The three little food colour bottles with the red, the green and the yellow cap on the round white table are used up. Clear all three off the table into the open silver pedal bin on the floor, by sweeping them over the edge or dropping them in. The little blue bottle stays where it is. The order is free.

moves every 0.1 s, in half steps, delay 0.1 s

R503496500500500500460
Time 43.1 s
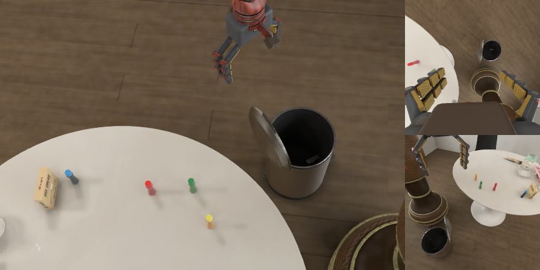C563 R505757423500600500581500559132e578629373

R495504489500500500460
R484516471502500501460
R468534448
R456546430502500501460
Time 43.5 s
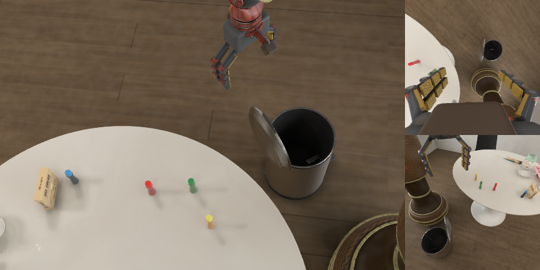C563 R502760419500600501581500559125e576630373

R450556418502500501460
R448556417502500504460
R450554418502500504463
R452554419502500504500
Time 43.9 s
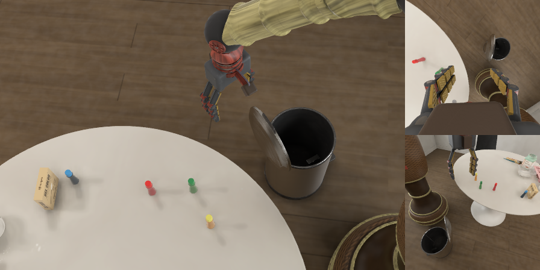C563 R491772402499600502581499558089e567636367

R449556420
R447554419502500504500
R446554418
R447552416
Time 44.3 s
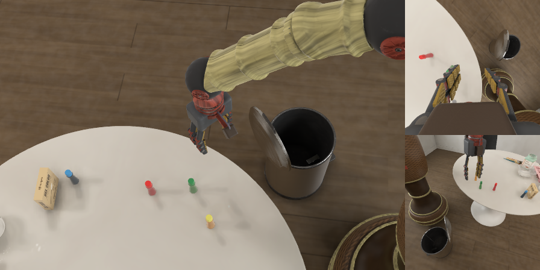C563 R479785385498600504581499558066e557644360

R450548421502498504500
R456540430
R465530446
R473524466
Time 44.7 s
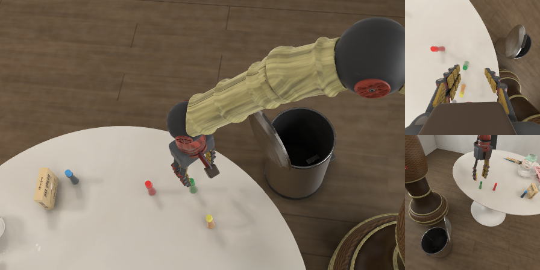C563 R469795369497600506581499559066e548653351

R484518484500500503500
R494514498
R500506503
hold
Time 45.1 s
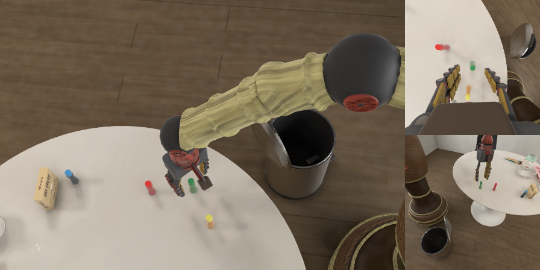C563 R465800366496600506581499559066e545658349

R502496501
hold
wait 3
R506492499
hold
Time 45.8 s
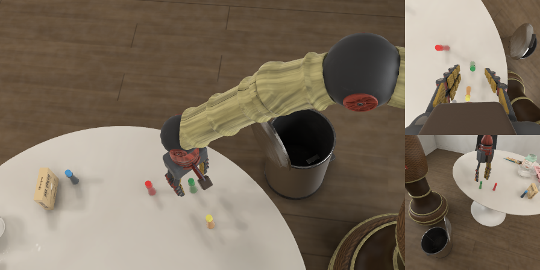C563 R465800366496600506581500559066e545659349

hold
hold
hold
R500520503500500500460
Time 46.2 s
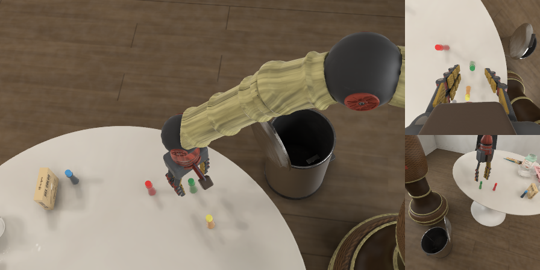C563 R466799366496600506581500559066e545658349

R498544506499500502460
R500556507500500500460
R499544504
R502522501
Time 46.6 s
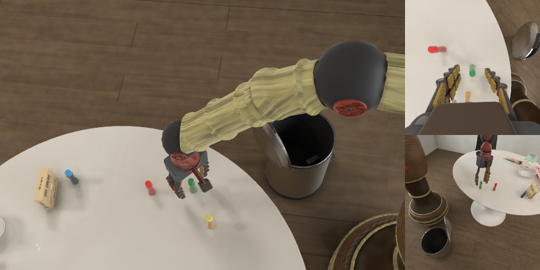C563 R465809368497600506581500559064e542664350

R503502500499500502460
R503494500499500502460
R504496501500500500460
R503498500500500500464
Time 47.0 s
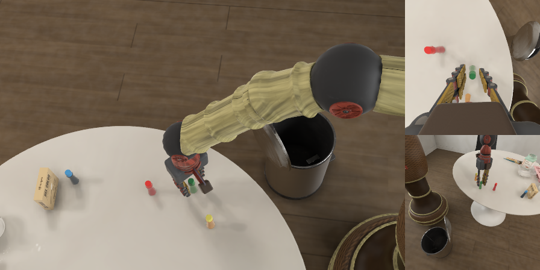C563 R465811368496600505581500559027e541667351

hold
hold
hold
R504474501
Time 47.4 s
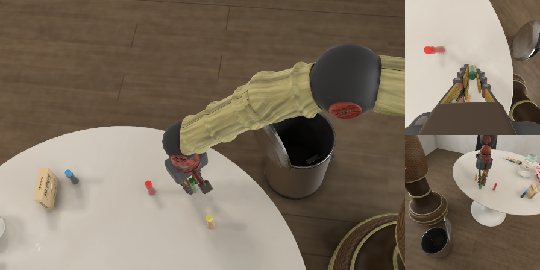C563 R465811368496600505581500559016e541667351

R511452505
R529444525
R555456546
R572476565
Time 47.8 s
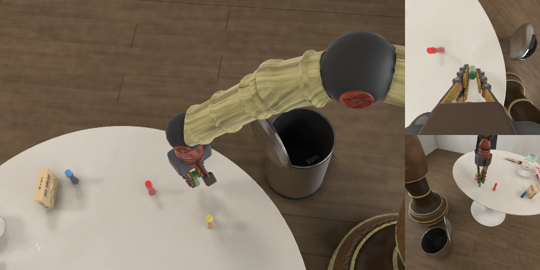C563 R470802373495600505581501559017e547658353

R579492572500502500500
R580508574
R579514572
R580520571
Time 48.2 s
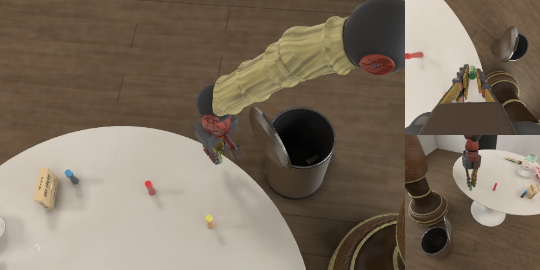C563 R484802387495600505581501558017e552654360

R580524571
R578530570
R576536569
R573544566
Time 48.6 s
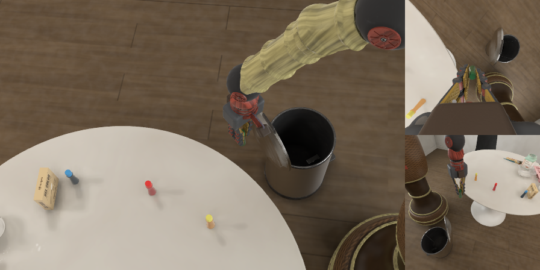C563 R502810404495600505581501558016e559654373

R572548565
R568552563
R568558560
R566564556
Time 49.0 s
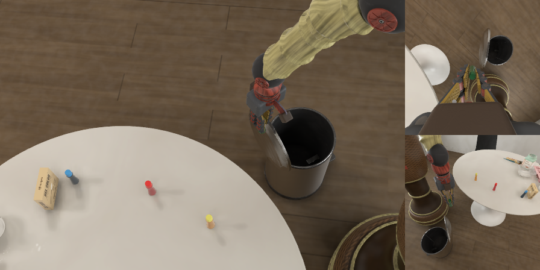C563 R515820416496600505581501558015e562659382

R561566555
R558572553
R556576549
R553580547
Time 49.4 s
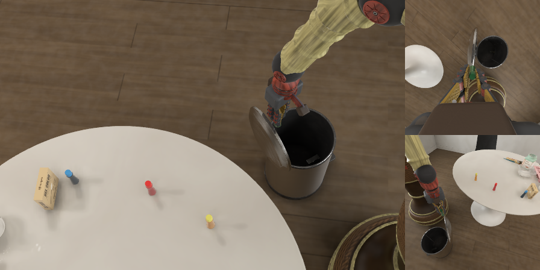C563 R527836428496600505581501558015e565670393

R551582546
R548584543
R546586539
R542588537
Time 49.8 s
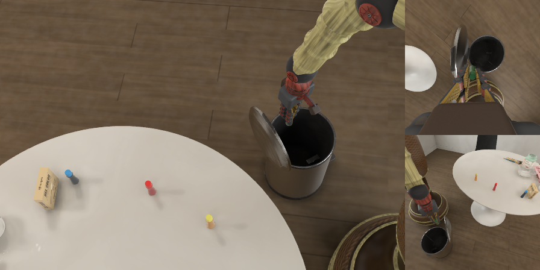C563 R538854437496600505581500558015e568686404

R541590536
R541592536
R539592535
R535588534503500502500
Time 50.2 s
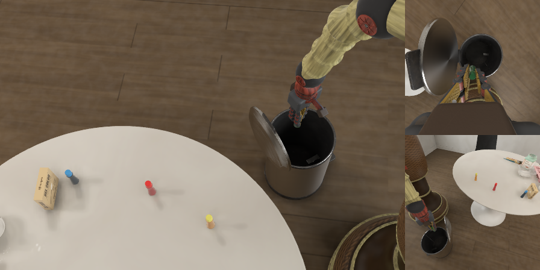C563 R547877446496600505581500558015e574710413

R531580532
R525562523
R517542517
R509520509
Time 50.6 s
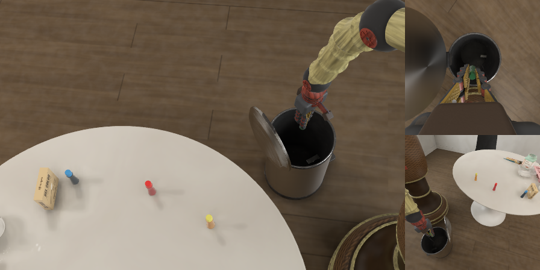C563 R552890451496600505581500558015e578722416

hold
hold
hold
hold
hold
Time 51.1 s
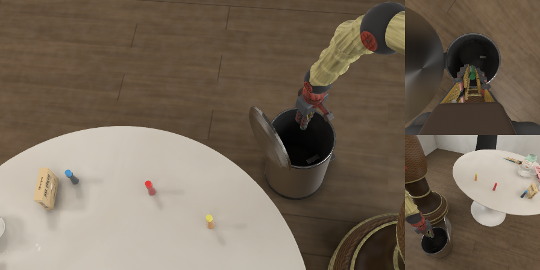C563 R553892452495600506581500558015e579725416

R500498500
hold
hold
R501496498
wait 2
R500498500500500500540
R500500500500500500540
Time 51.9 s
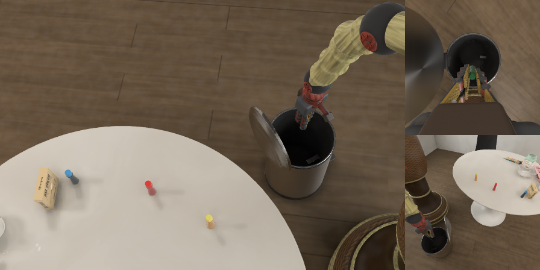C563 R553892452495600506581500558015e579725416

R500500500500500500540
R501496498500500500540
R498474489500500500540
R492450477500500500540
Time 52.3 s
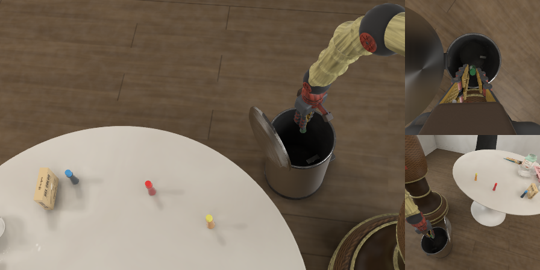C563 R552892452496600506581500558028e578724416

R483420468500500500534
R478404458
R477394457
R477394452
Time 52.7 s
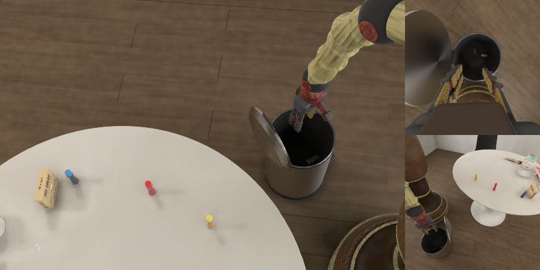C563 R549878446495600507581500558059e575710413

R477394452
R475396453
R474398450
R471400448
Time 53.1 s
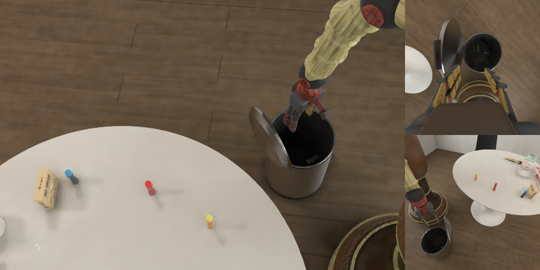C563 R544856436495600507581500558066e571688405

R467402443
R465406439
R462410436
R460414435
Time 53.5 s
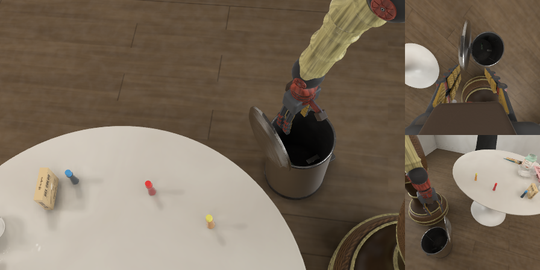C563 R537836424495600507581500558066e569669394

R456418430
R453420428
R448426424
R446432420
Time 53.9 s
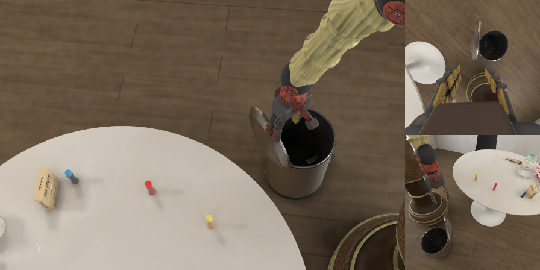C563 R527819409496600507581500558066e567655380

R444440416
R441444417
R441452414
R437456412
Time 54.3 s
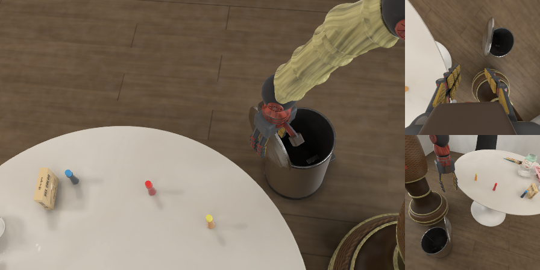C563 R515807392496600507581500558066e565646366

R436464411
R434468410
R432474408
R432480408
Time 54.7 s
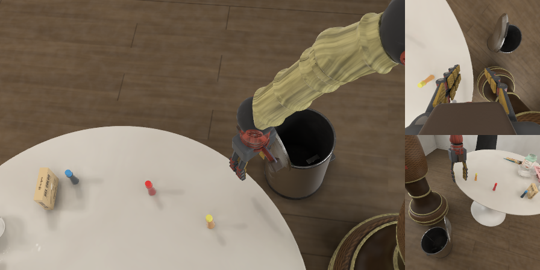C563 R502799373496600506581500558066e562643354

R431486407
R431490410499498502500
R440494419
R447496429
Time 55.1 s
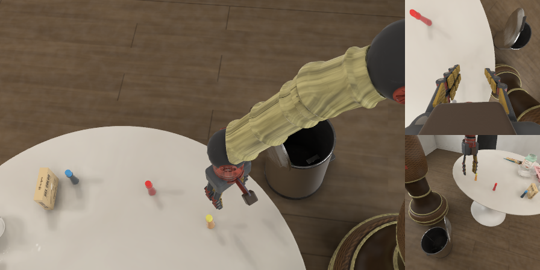C563 R487797354496600506581499559066e556646342

R461502448
R473506469
R485508490
R496510499
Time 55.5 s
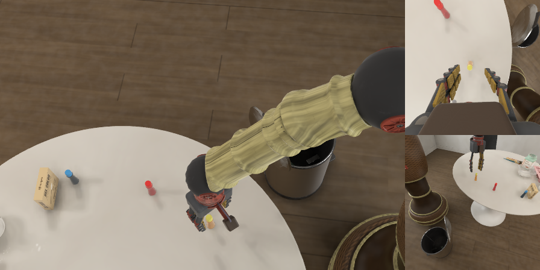C563 R478798342496600506581500559066e551650336

hold
R502500501500500500500
hold
hold
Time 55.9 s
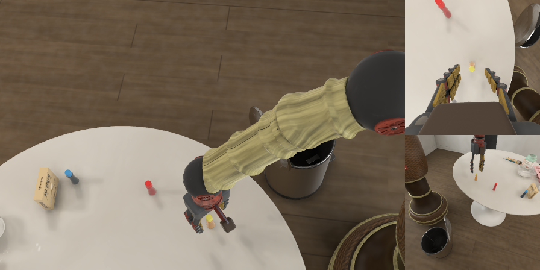C563 R477799343496600506581500559066e550651336

hold
hold
R506496499
hold
hold
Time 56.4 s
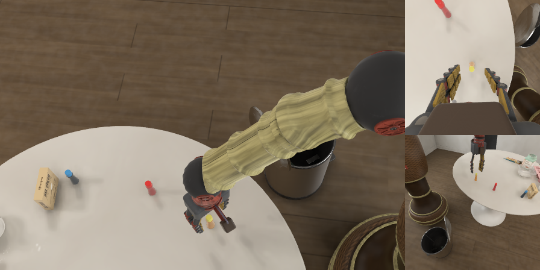C563 R477800342496600506581500559066e550651336

hold
R502520501500500500460
R499546502500500500460
R500556503500500500460
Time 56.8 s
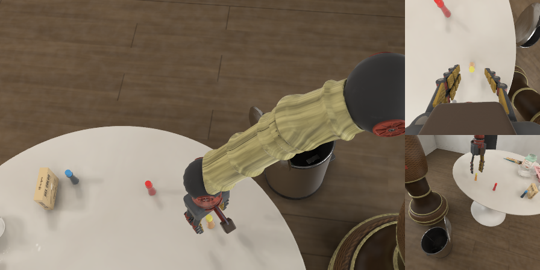C563 R477803343496600506581500559066e549653336

R499542502499500502500
R502520501499500502460
R503502500499500502460
R503494500500500503460
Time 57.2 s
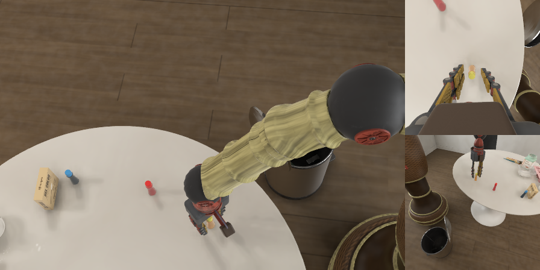C563 R476811343496600505581500559041e546660337

R503496500502500501463
R503496500500500500500
hold
hold
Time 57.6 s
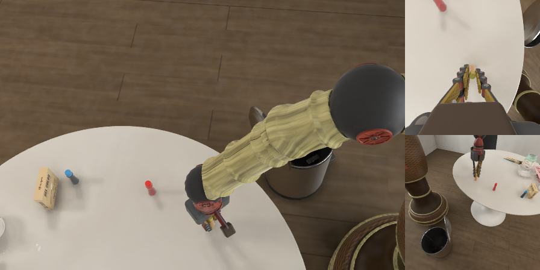C563 R476811343496600505581500559016e546660337

hold
R504474501
R507454507
R523444531
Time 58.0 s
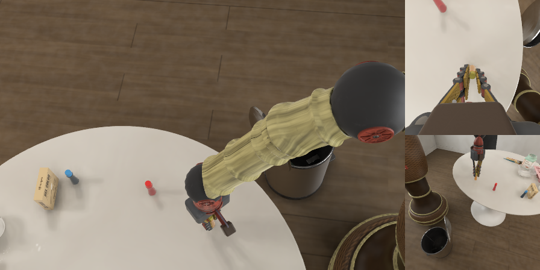C563 R476808343495600505581501559015e546658337

R546456557
R561474577
R568490584
R569502586
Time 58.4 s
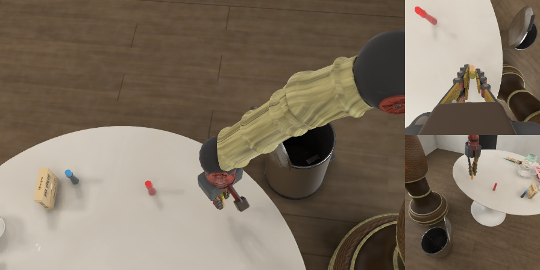C563 R486801356495600505581501559015e553649343

R567504586
R568508584
R568512584
R567516586
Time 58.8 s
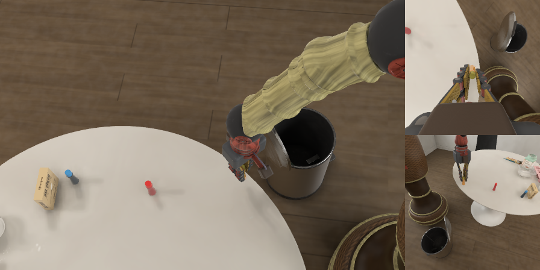C563 R500803374495600505581501559015e559646354

R565522585
R566528583
R562532583
R561540580
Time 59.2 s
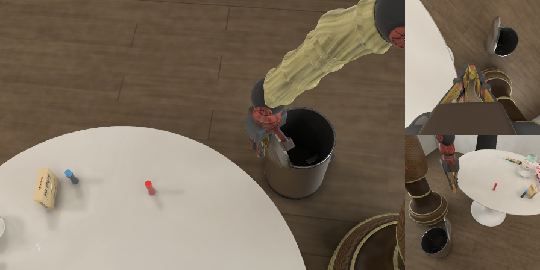C563 R513808393496600505581501559015e563648366

R560546579
R559552576
R556556574
R551560570
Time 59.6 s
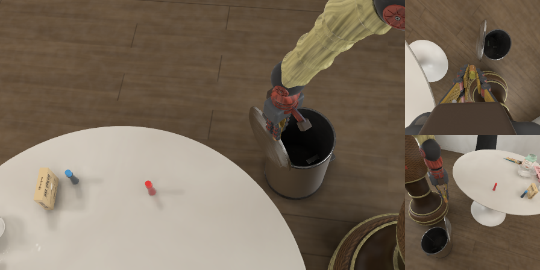C563 R525819409496600505581501559015e566654379

R549566569
R546572567
R544576563
R542580559
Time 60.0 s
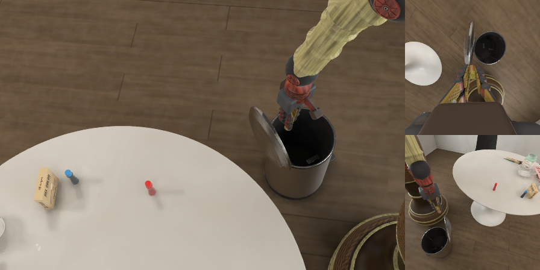C563 R535834424496600505581500559015e568666392

R540582555
R536586550
R531590549
R531594546
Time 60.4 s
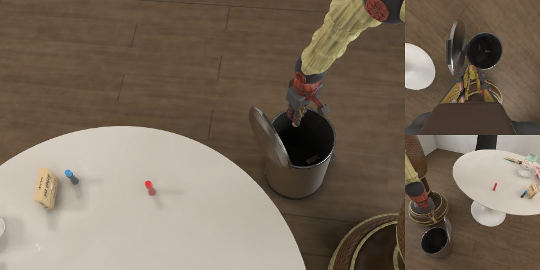C563 R543852436496600505581500559015e571683404

R528594544
R526596540
R524596539
R523592536
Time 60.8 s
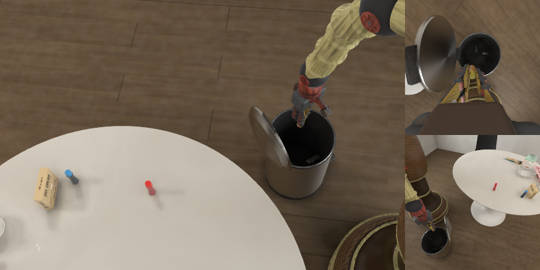C563 R549876446497600505581500559015e575708413

R520584534
R515564528
R512544518
R506520509
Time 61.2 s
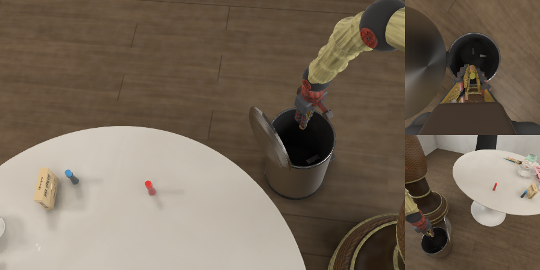C563 R552890452496600505581500559015e578722416

hold
R500498500
hold
R501498498500500500540
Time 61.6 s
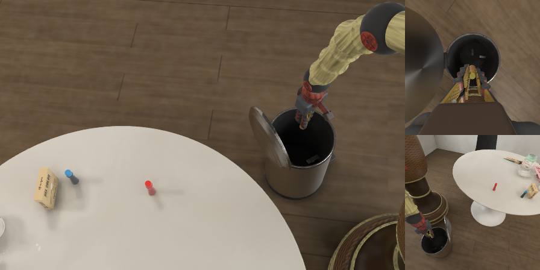C563 R553892452496600506581500559015e579725416

R500498500500500500540
R500500500500500500540
R500500500500500500540
R500494500500500500540
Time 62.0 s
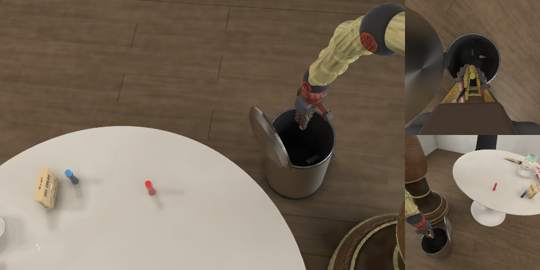C563 R553892452496600506581500559017e579726416

R495474494500500500540
R485450487502500501540
R473420479502500501535
R468402473
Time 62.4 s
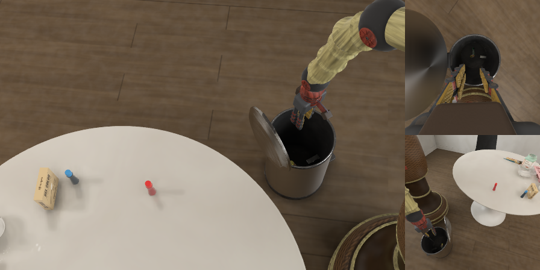C563 R550886451496600506581500559044e577721415

R464392472
R463394469
R462394471
R460394470
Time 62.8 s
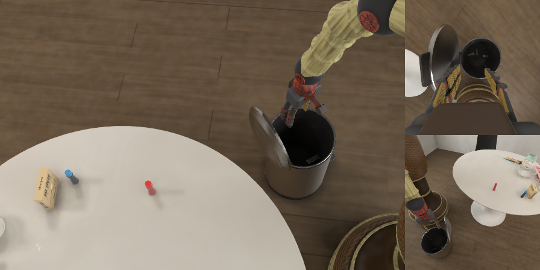C563 R542864444496600507581499559066e572700410

R457396467
R454398465
R450402460
R446404459
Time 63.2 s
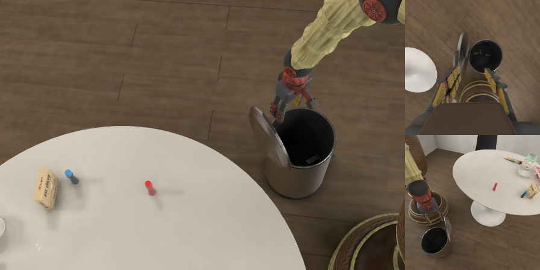C563 R533843437496600507581499559066e569681402

R442410457
R439412455
R435418449
R432422447
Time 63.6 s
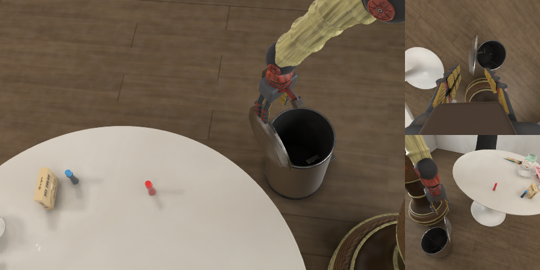C563 R520824428496600507581499559066e566666391

R429430445
R423434443497500500500
R421440439
R419446438
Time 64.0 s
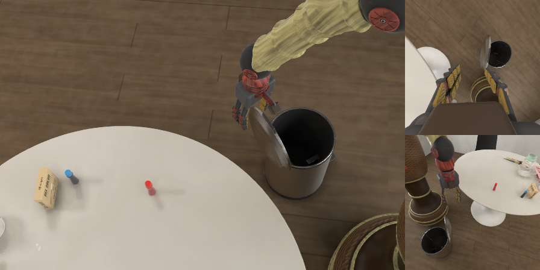C563 R504810416496600506581500559066e562657380

R417452437
R416458436
R415466433
R414470432
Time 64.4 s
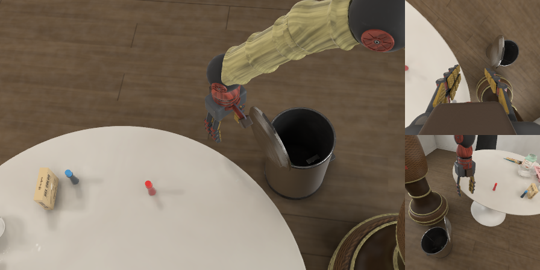C563 R486801402496600506581500559066e556655370

R414476432
R411480432
R411488432
R411490432
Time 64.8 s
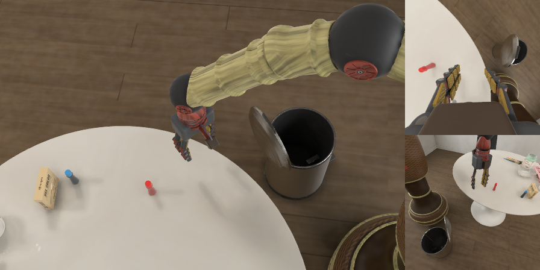C563 R467797387496600506581500559066e548658361

R412494431
R414494432
R422496437
R432496447
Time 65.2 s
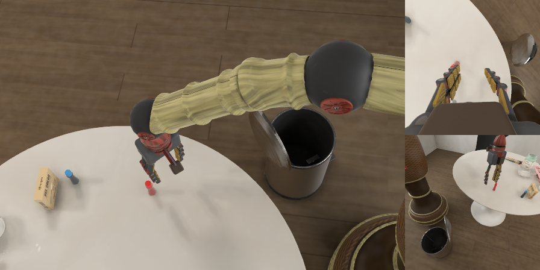C563 R448797373497600506581499559066e539668353

R450502463
R466506479
R483510493
R494508501
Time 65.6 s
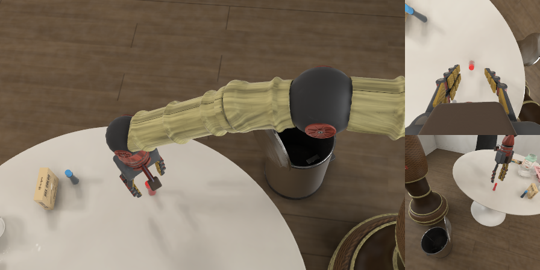C563 R438798366496600506581500559066e533678349

hold
R503498502
hold
hold
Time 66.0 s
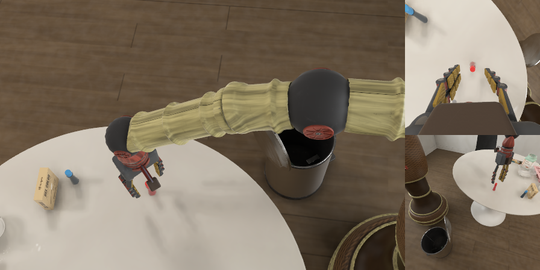C563 R437800366496600505581500559066e533680349

R502520501500500500460
R502544504502500501460
R502556504500500500460
R500542503
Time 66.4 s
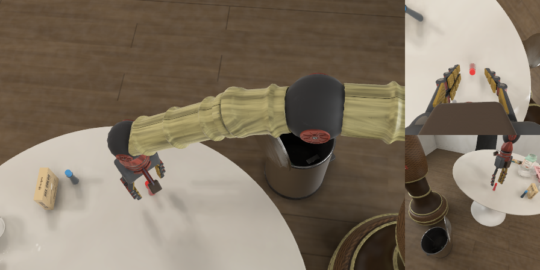C563 R437806367496600506581500559066e532684349

R503520502502500501460
R506504499502500501460
R504494498500500500460
R504496498500500500460
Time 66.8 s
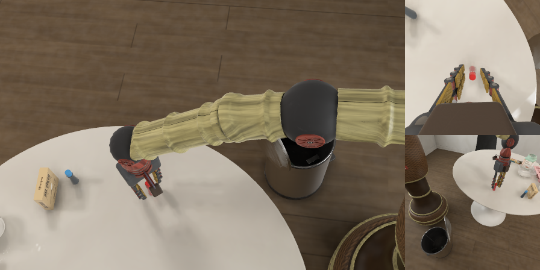C563 R437811367496600506581500559038e531689349

R503496500500500500467
hold
hold
hold
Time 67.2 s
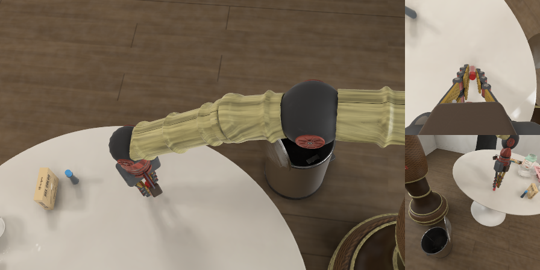C563 R436811367496600506581500559016e531689349

R506474502
R511452505
R534442521
R563454539
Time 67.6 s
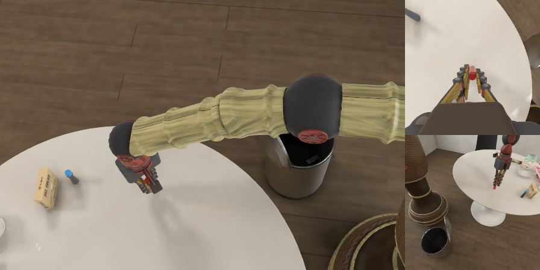C563 R438805368496600506581500559015e532685350

R582472553
R589486561500500500500
R592498560
R592500560
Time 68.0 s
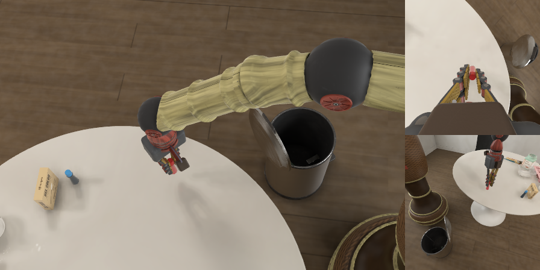C563 R455801380495600506581501559015e539669355

R592502560
R589504561
R589508561
R589514561
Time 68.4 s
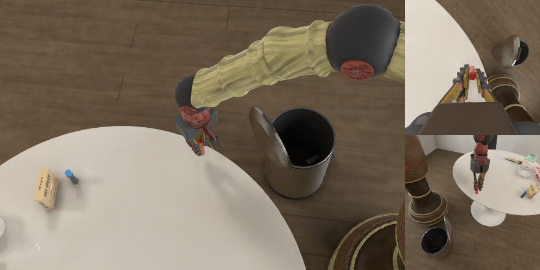C563 R473803393495600506581500559015e548661363

R589518561
R591524559
R589528558500500500500
R585534557
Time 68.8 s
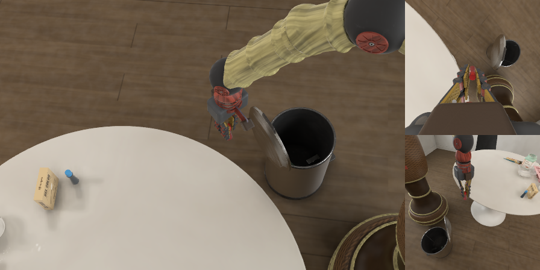C563 R494809407495600506581501559015e557657374

R582540558
R580546556
R580552554
R576554551
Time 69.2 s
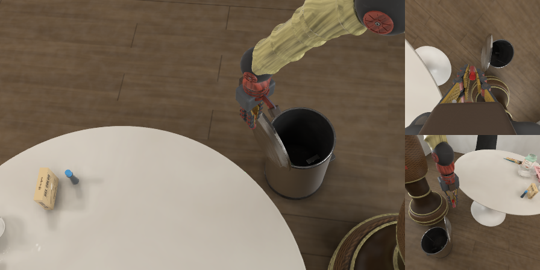C563 R510819420495600505581501559015e562662384

R573560549
R569566548
R565570546
R562574544
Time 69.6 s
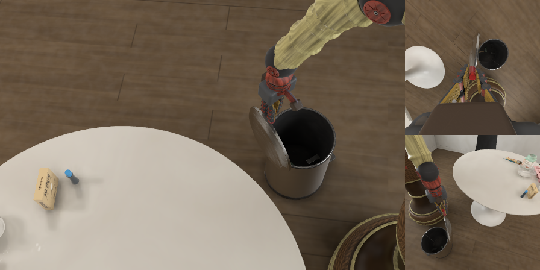C563 R523831429495600505581501559015e565668392

R559578541
R554582541
R552584537
R549586535
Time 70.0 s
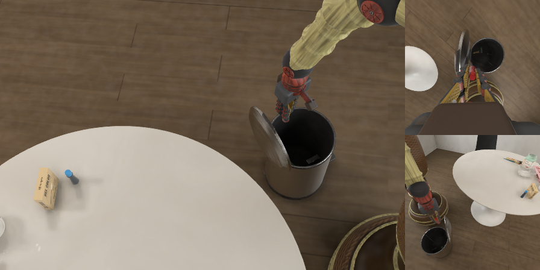C563 R535849438496600505581501559015e568682402

R543590533
R540592530
R538594529
R538594529
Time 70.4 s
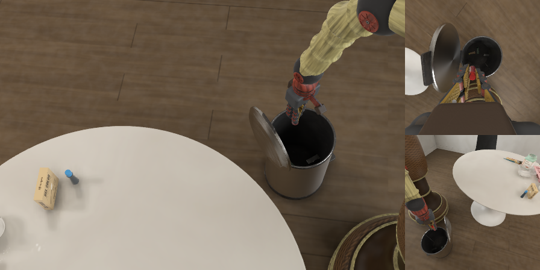C563 R544869445496600505581500559015e572700410

R535590527
R532580525
R526562518502500501500
R517544514
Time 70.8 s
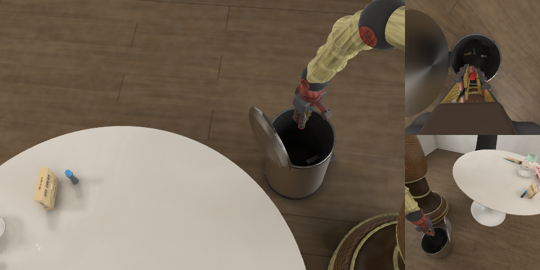C563 R551888451496600505581500559015e577719415

R507520507
hold
hold
hold
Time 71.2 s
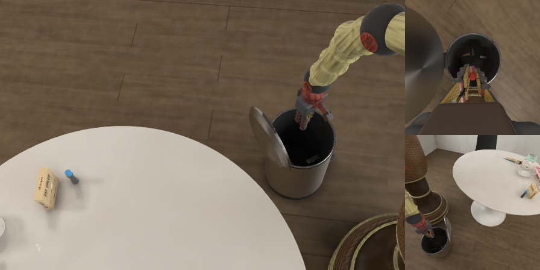C563 R553892452495600506581500559015e579726416

hold
hold
R500498500
hold
hold
R500496500
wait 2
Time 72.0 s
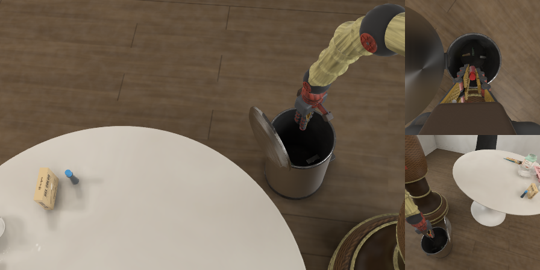C563 R552892452495600506581500559015e579726416

R503498500500500500540
R503500500500500500540
R501500498499500502540
R501494498499500502540
R505472496500500500540
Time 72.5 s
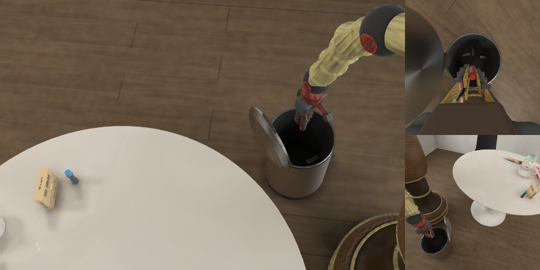C563 R552893452495600505581501559018e579727416

R509446491498500499540
R510416485497500498540
R515396482495500497540
R517386480495500497540
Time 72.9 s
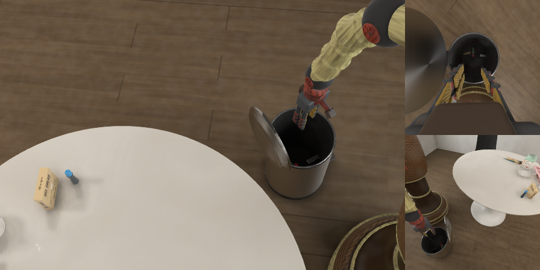C563 R554880450496600504581501559055e579710416

R517386480495500497540
R517392480495500497540
R514400483493500495540
R513422485493500495540
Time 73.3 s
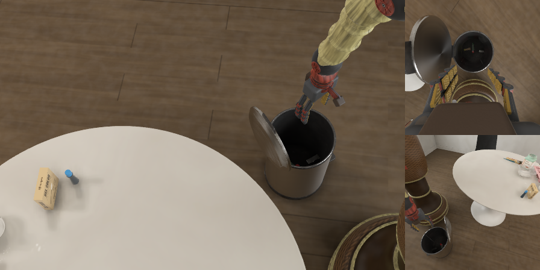C563 R557860446497600503581501559086e580693414

R507444490497500498537
R506472492
R504488498498500499500
hold
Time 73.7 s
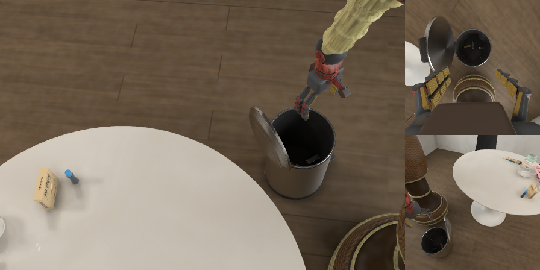C563 R558848444499600501581501559121e582681412

hold
hold
hold
hold
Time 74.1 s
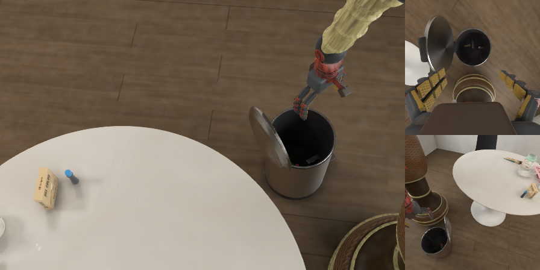C563 R558848444500600500581500559132e582681412

hold
hold
hold
hold
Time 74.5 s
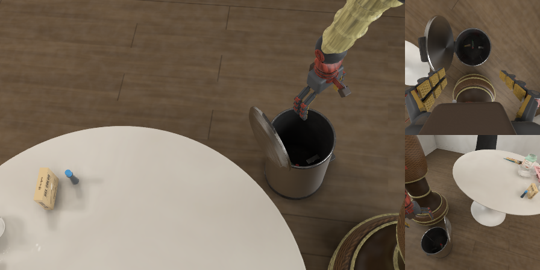C563 R558848444500600500581500559132e582681412

hold
hold
hold
hold
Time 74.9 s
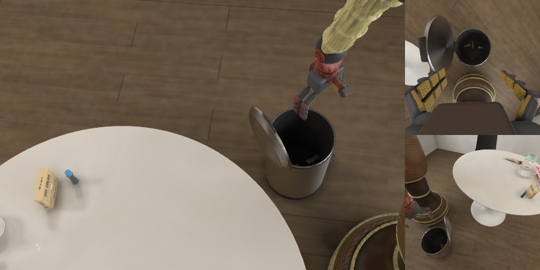C563 R558848444500600500581500559132e582681412

done
